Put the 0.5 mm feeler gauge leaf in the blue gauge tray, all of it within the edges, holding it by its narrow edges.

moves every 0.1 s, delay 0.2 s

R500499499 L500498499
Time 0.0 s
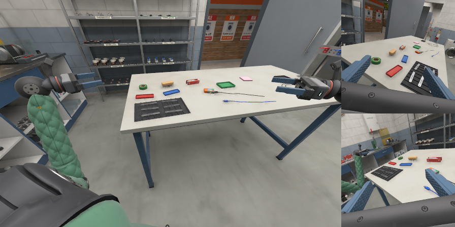C539 R610551362413507549550505587110e673621234 L414553385576507564564503423110e380665303

hold
L502498499500500501500
L505498499500501502500e492496498
L508497498500502503500e486493497
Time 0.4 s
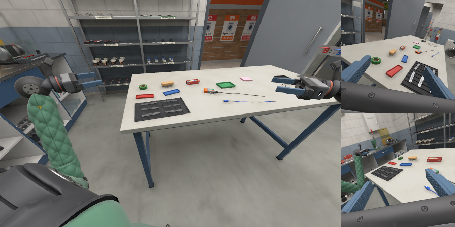C539 R610551362413507549550505587110e673621234 L414553385576507564564503423110e379664303

L511496498499502503500e482489497
L514497499499503504500e478486496
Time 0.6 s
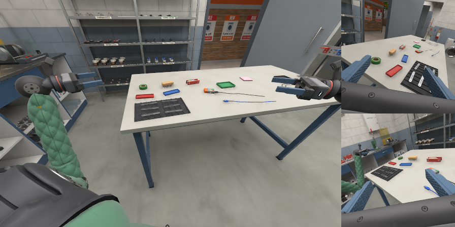C539 R610551362413507549550505587110e673621234 L416553385577509563563504422110e376663302

L517498500499504506500e474483495
L520499499498504506500e471479496
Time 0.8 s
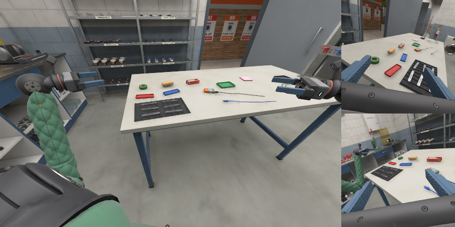C539 R610551362413507549550505587110e673621234 L419552385578512561561505421110e371660301

L523500499498504507500e468475495
L525503498497505507500e468473496
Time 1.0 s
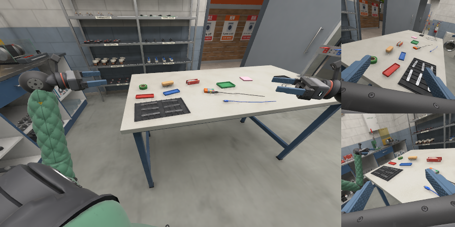C539 R610551362413507549550505587110e673621234 L423552385579517559558507419110e365655300

L527504498497506507500e467469497
L529508497496506508500e466466497
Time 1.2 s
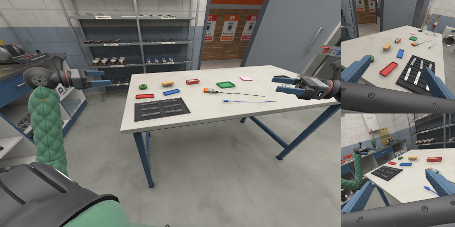C539 R610551362413507549550505587110e673621234 L429553385580523555555508417110e358650299

L530510496496506508500e467463498
L530512495495506508500e469462500
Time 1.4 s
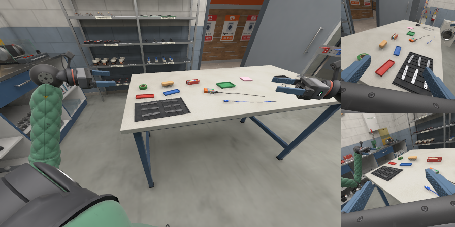C539 R610551362413507549550505587110e673621234 L434555385581527552552509415110e351642298

L529515494495506508500e471461501
L528517493495506507500e474462502
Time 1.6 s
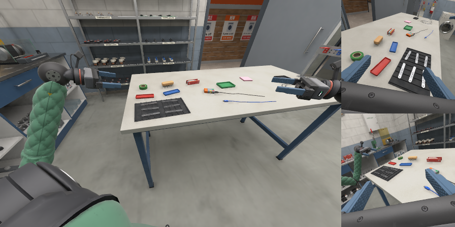C539 R610551362413507549550505587110e673621234 L442559384581536546546509412110e344634297

L526518493495506506500e478462504
L524518493494506506500e480462505
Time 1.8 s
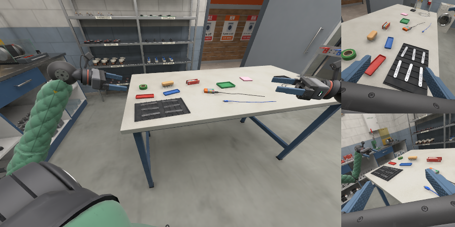C539 R610551362413507549550505587110e673621234 L447562383581541542543508410110e338626297

L521518492494505506500e483464506
L519517491495504506500e486468507
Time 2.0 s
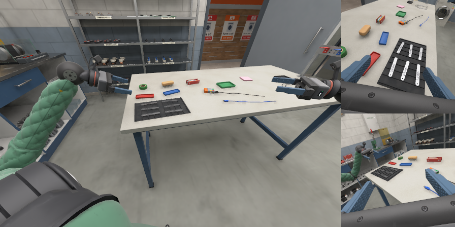C539 R610551362413507549550505587110e673621234 L452566382581546537538506408110e334618298

L516516491496504505500e489471507
L513514492496504504500e491474506
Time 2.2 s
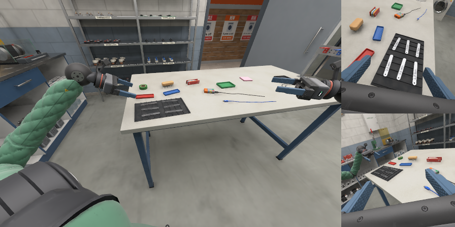C539 R610551362413507549550505587110e673621234 L458571380579552531534503406110e331612299

L510510494497502503500e492479505
L507506495498501502500e495483505
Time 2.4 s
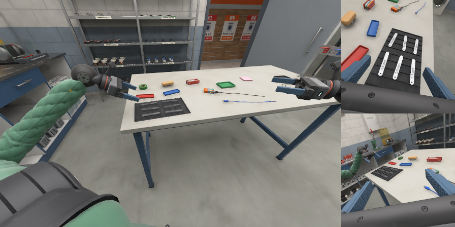C539 R610551362413507549550505587110e673621234 L461575379579556526531501405110e329607300

L504503496499501501500e497489504
Le499493503
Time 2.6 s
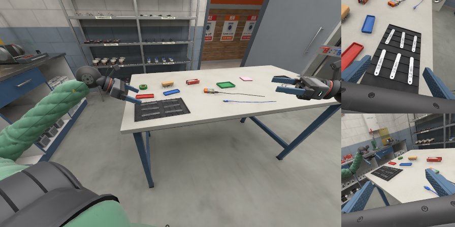C539 R610551362413507549550505587110e673621234 L462577378578557525531500405110e328604301

hold
L500499499
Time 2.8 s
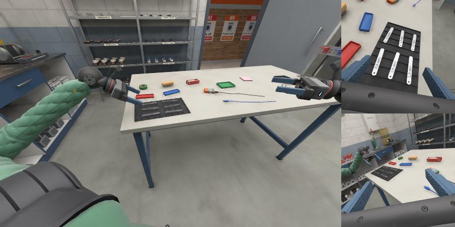C539 R610551362413507549550505587110e673621234 L463577378578558524530500405110e328603301

hold
hold
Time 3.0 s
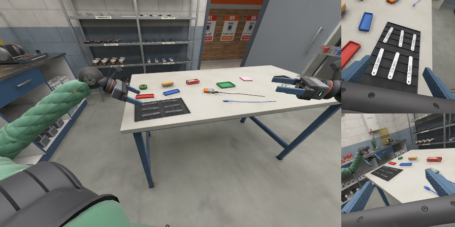C539 R610552362413507549550505587110e673621234 L463577378578558524530500405110e328604300

hold
L501497498
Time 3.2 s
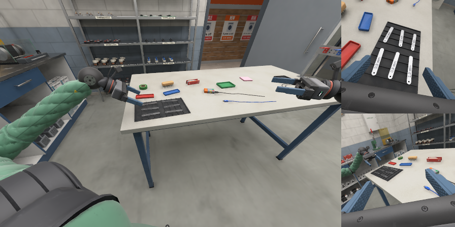C539 R610552362413507549550505587110e673621234 L463578378578558524530500405110e328604300

L501496497
hold
hold
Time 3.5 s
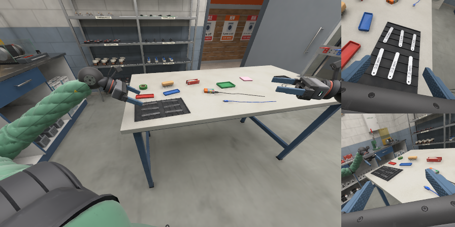C539 R610552362413507549550505587110e673621234 L463577377578558524530500405110e328603301

L501499499500500500484
L507499501
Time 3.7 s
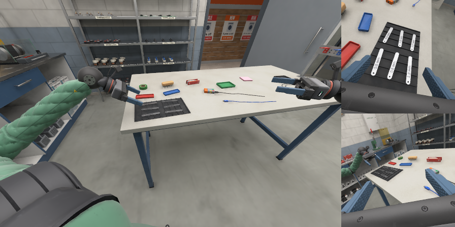C539 R610552362413507549550505587110e673621234 L463577377578558524530500405110e328603301

L515500503500500500460
L526501506500500500463
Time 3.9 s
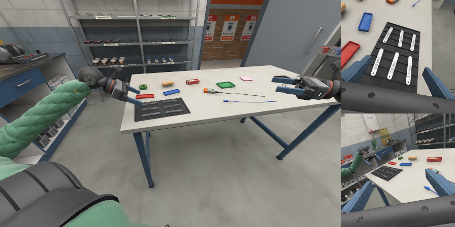C539 R610551362413507549550505587110e673621234 L464577378578558524530500405094e328602302

L533503508501500500460
L532503507501500499473
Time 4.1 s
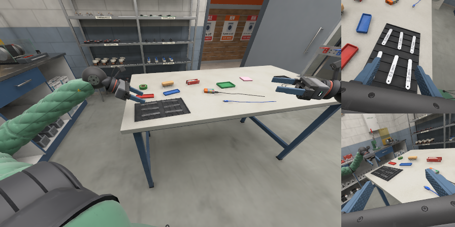C539 R610551362413507549550505587110e673621234 L471578380578558524530500405046e327595306

L526503505
L523502504
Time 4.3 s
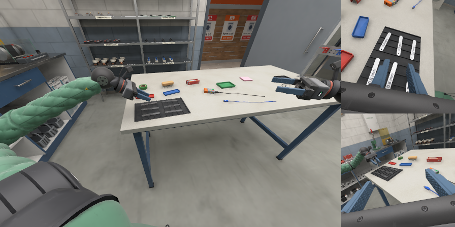C539 R610552362413507549550505587110e673621234 L477579381578558524530500405030e326583312

L522502504
L521504505
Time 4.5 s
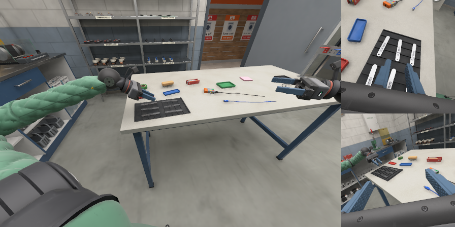C539 R610551362413507549550505587110e673621234 L482580382578557524530500405030e327571316

L521505505e515417522
L521506504
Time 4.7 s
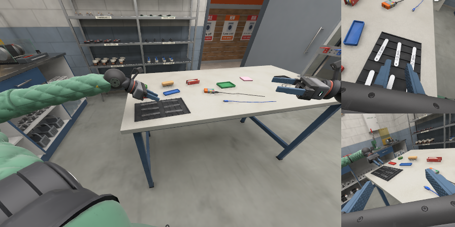C539 R610551362413507549550505587110e673621234 L488582384578557524530500405030e328554320

L521509504
L518512503e523457524
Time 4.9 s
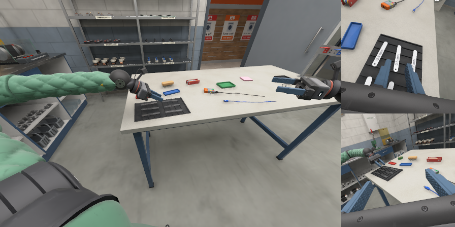C539 R610551362413507549550505587110e673621234 L492583385578557524530500405030e331539324

L511514501
L505513499500500499500
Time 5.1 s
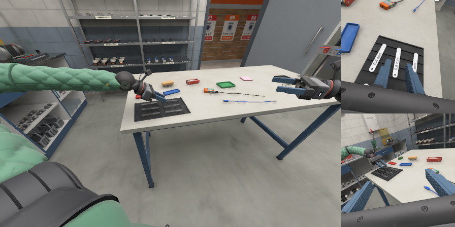C539 R610552362413507549550505587110e673621234 L495586386578557524530500405030e336530329

L501508498
L500505498
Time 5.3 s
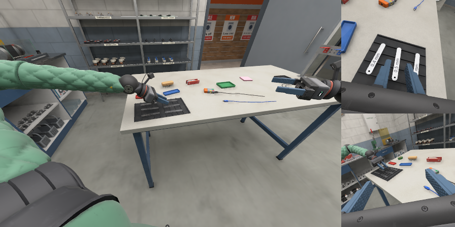C539 R610552362413507549550505587110e673621234 L496590386579557524530500404030e337529331

hold
L500499499
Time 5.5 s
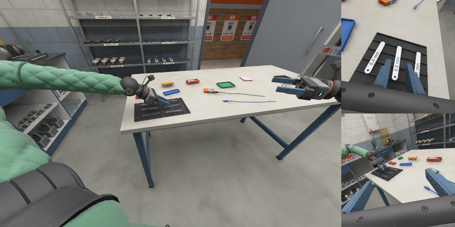C539 R610551362413507549550505587110e673621234 L497591386579556524530500405030e338529331

hold
hold
L500503499
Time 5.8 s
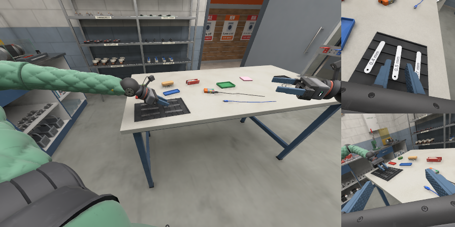C539 R610552362413507549550505587110e673621234 L496591386579556524530500405030e338529331

L500507499
L499508498
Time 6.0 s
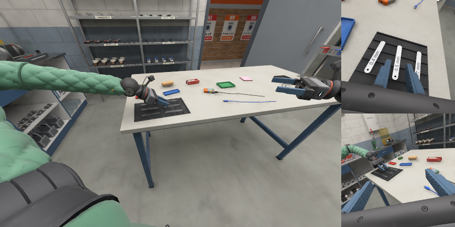C539 R610552362413507549550505587110e673621234 L497592386579556524530500405030e338529331

L499507498
L500505498
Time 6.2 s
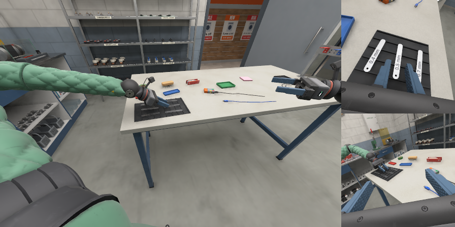C539 R610552362413507549550505587110e673621234 L496594386579556524530500405030e338530332

L500503499
hold
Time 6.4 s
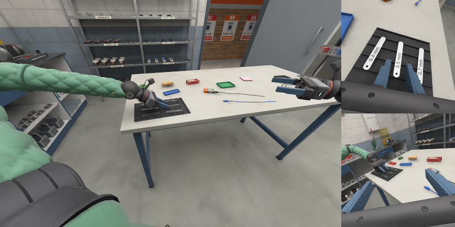C539 R610552362413507549550505587110e673621234 L496596386579556524530500405030e338530332

hold
L500499498501500500479
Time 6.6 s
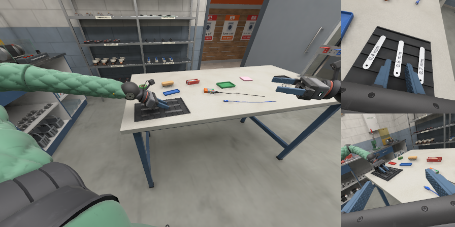C539 R610552362413507549550505587110e673621234 L496596386579556524530500405030e338530332

hold
hold
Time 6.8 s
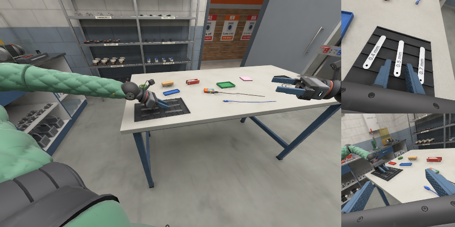C539 R610552362413507549550505587110e673621234 L496596386579556525530500405024e338530332

L500498499
L500497499
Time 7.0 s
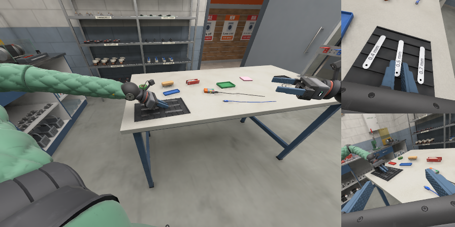C539 R610552362413507549550505587110e673621234 L496596386579556525530500405012e338530332

L500491499
L500484500500500501496
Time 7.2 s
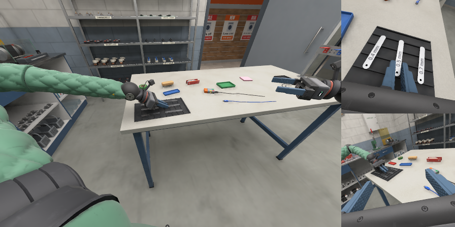C539 R610552362413507549550505587110e673621234 L496596386579556525530500405012e338530332

L501476505499499501500
L501471513499498502500
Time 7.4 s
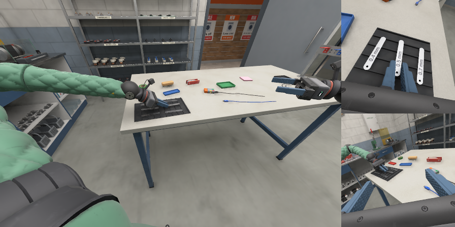C539 R610552362413507549550505587110e673621234 L496593386579557525530500405012e338529331

L501472526499497503500
L501478538499495504500
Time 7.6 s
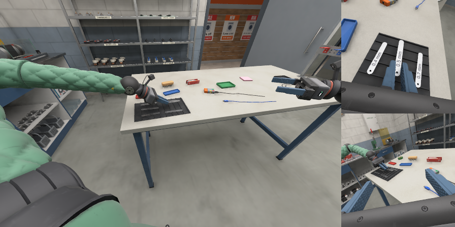C539 R610552362413507549550505587110e673621234 L496587390577558525531500405012e339525332

L502485546498494505500
L502492549498494505500
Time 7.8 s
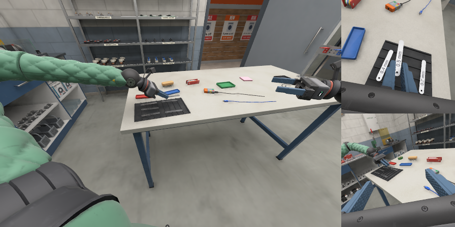C539 R610552362413507549550505587110e673621234 L497581401574561528535500406012e343519334

L501498549499495505500e530479524
R500498498 L500503546499495505500e530486525
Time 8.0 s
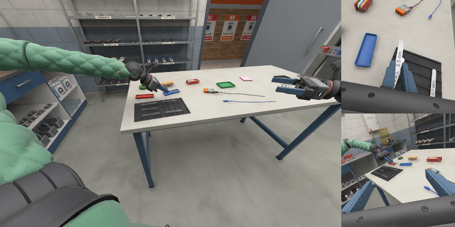C539 R610552362413507549550505587110e673621234 L497581412570565529539499408012e349512338

L501508537499496504500
L501511528499497502500
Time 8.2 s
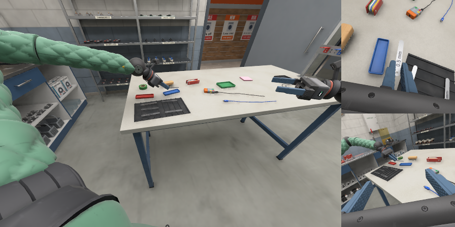C539 R610551362413507549550505587110e673621234 L497582420568567530541500409012e354509342

L500511517500497501500
L499509507500498501500
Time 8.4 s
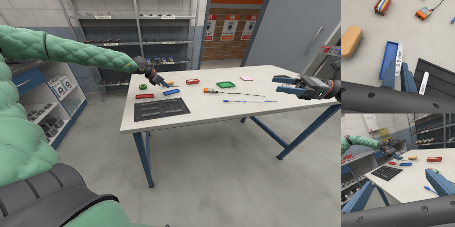C539 R610551362413507549550505587110e673621234 L498584426566569531543499410012e358508346

L500504501
hold
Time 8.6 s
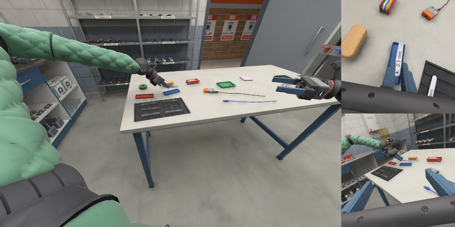C539 R610551362413507549550505587110e673621233 L497587428565569532545500411012e360507347

hold
hold
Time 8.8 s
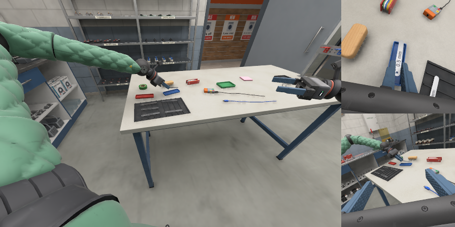C539 R610551362413507549550505587110e673621234 L498587428565569532545500411012e360507347

L498504498
L497509498
L498511498
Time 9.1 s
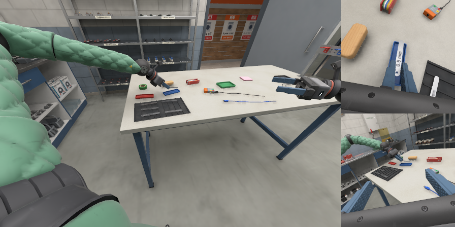C539 R610551362413507549550505587110e673621234 L497588428565569532545500411012e360507347

L500510498
L500507498
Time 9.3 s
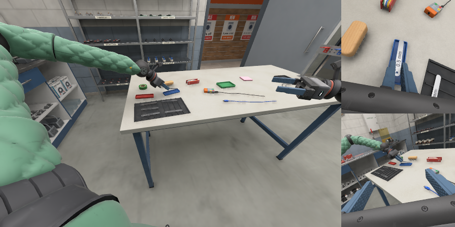C539 R610551362413507549550505587110e673621234 L497590428565569532545500411012e360508348

L500504498
hold
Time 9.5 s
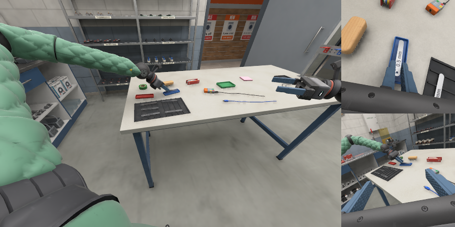C539 R610551362413507549550505587110e673621234 L497593428565569532545500411012e361508348

L500499499
hold
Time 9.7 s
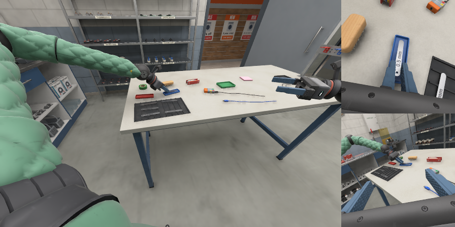C539 R610551362413507549550505587110e673621234 L497594428565569532545500411012e361508348

hold
L500499499501500500512
hold
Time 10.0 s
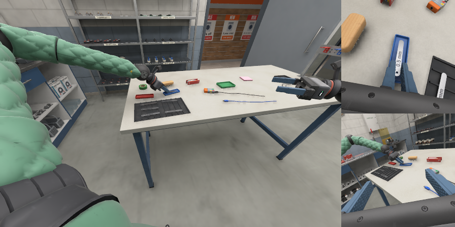C539 R610551362413507549550505587110e673621234 L497594428565569532545500411012e361508348

hold
hold
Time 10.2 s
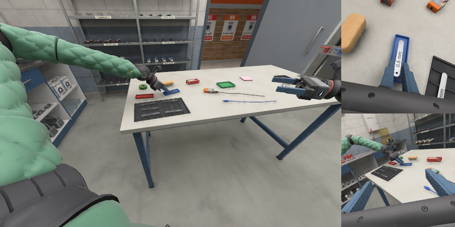C539 R610551362413507549550505587110e673621234 L497594428565569533545500411024e361508348

L500497498
L500491498
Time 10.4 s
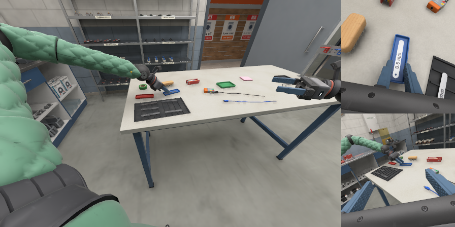C539 R610551362413507549550505587110e673621234 L497594428565569533545500411024e361508348

L499484498500500500527
L497476497501500499500
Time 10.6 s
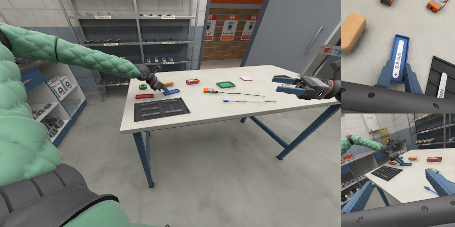C539 R610551362413507549550505587110e673621234 L497593428565569533545500411024e361507348

L493469495502500497540
L488462492503500495540
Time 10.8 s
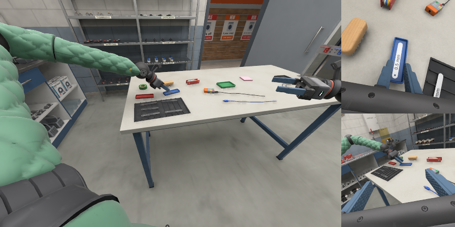C539 R610551362413507549550505587110e673621234 L496587427565568533545501411051e359507346

L483459490503500493540e471523481
L481463489503500494529e472528482
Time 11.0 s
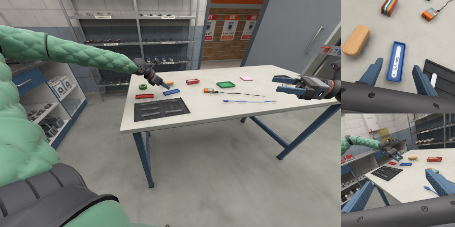C539 R610551362413507549550505587110e673621234 L493580426568565534545501411081e353510342

L483471490502500495500e479522485
L488480493501500497500e488514491
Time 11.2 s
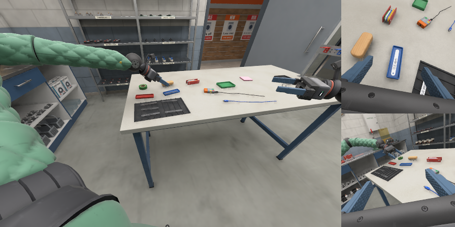C539 R610551362413507549550505587110e673621234 L489572424571561536545501411110e346517336

L493487494501500498500
L498493496
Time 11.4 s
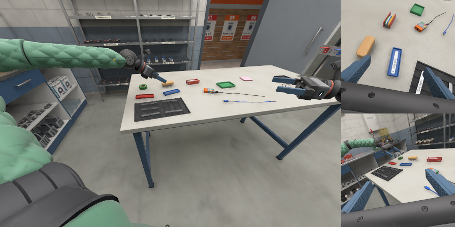C539 R610551362413507549550505587110e673621234 L486567423572558537545500411110e342521333

hold
L500498499
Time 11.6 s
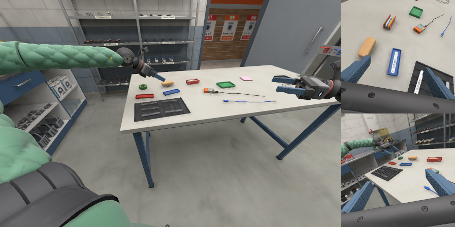C539 R610551362413507549550505587110e673621234 L486566422573558537545500411110e341522332

hold
hold
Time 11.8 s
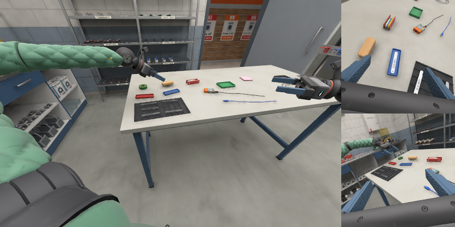C539 R610551362413507549550505587110e673621234 L485566423573558537545500411110e340522332

hold
hold
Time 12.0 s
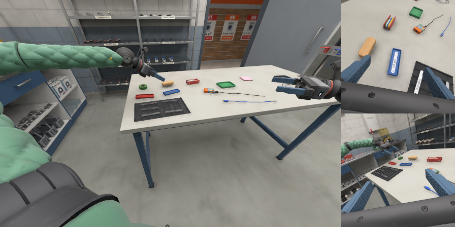C539 R610551362413507549550505587110e673621234 L485566423573558537545500411110e340522332

hold
hold
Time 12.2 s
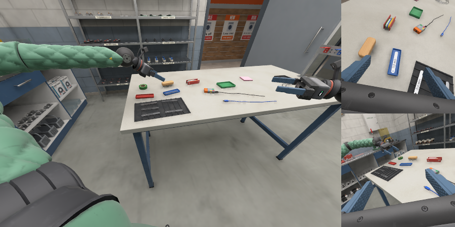C539 R610551362413507549550505587110e673621234 L485566423573558537545500411110e340522332

hold
hold
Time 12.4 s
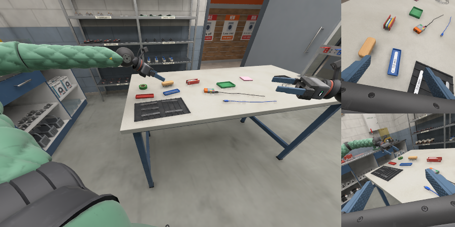C539 R610551362413507549550505587110e673621234 L485566423573558537545500411110e340522332

hold
hold
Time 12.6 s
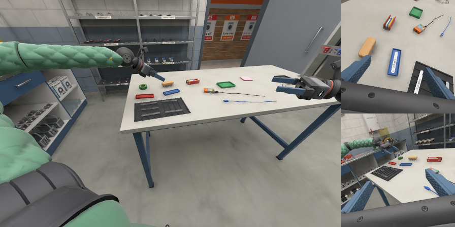C539 R610551362413507549550505587110e673621234 L485566423573558537545500411110e340522332

done
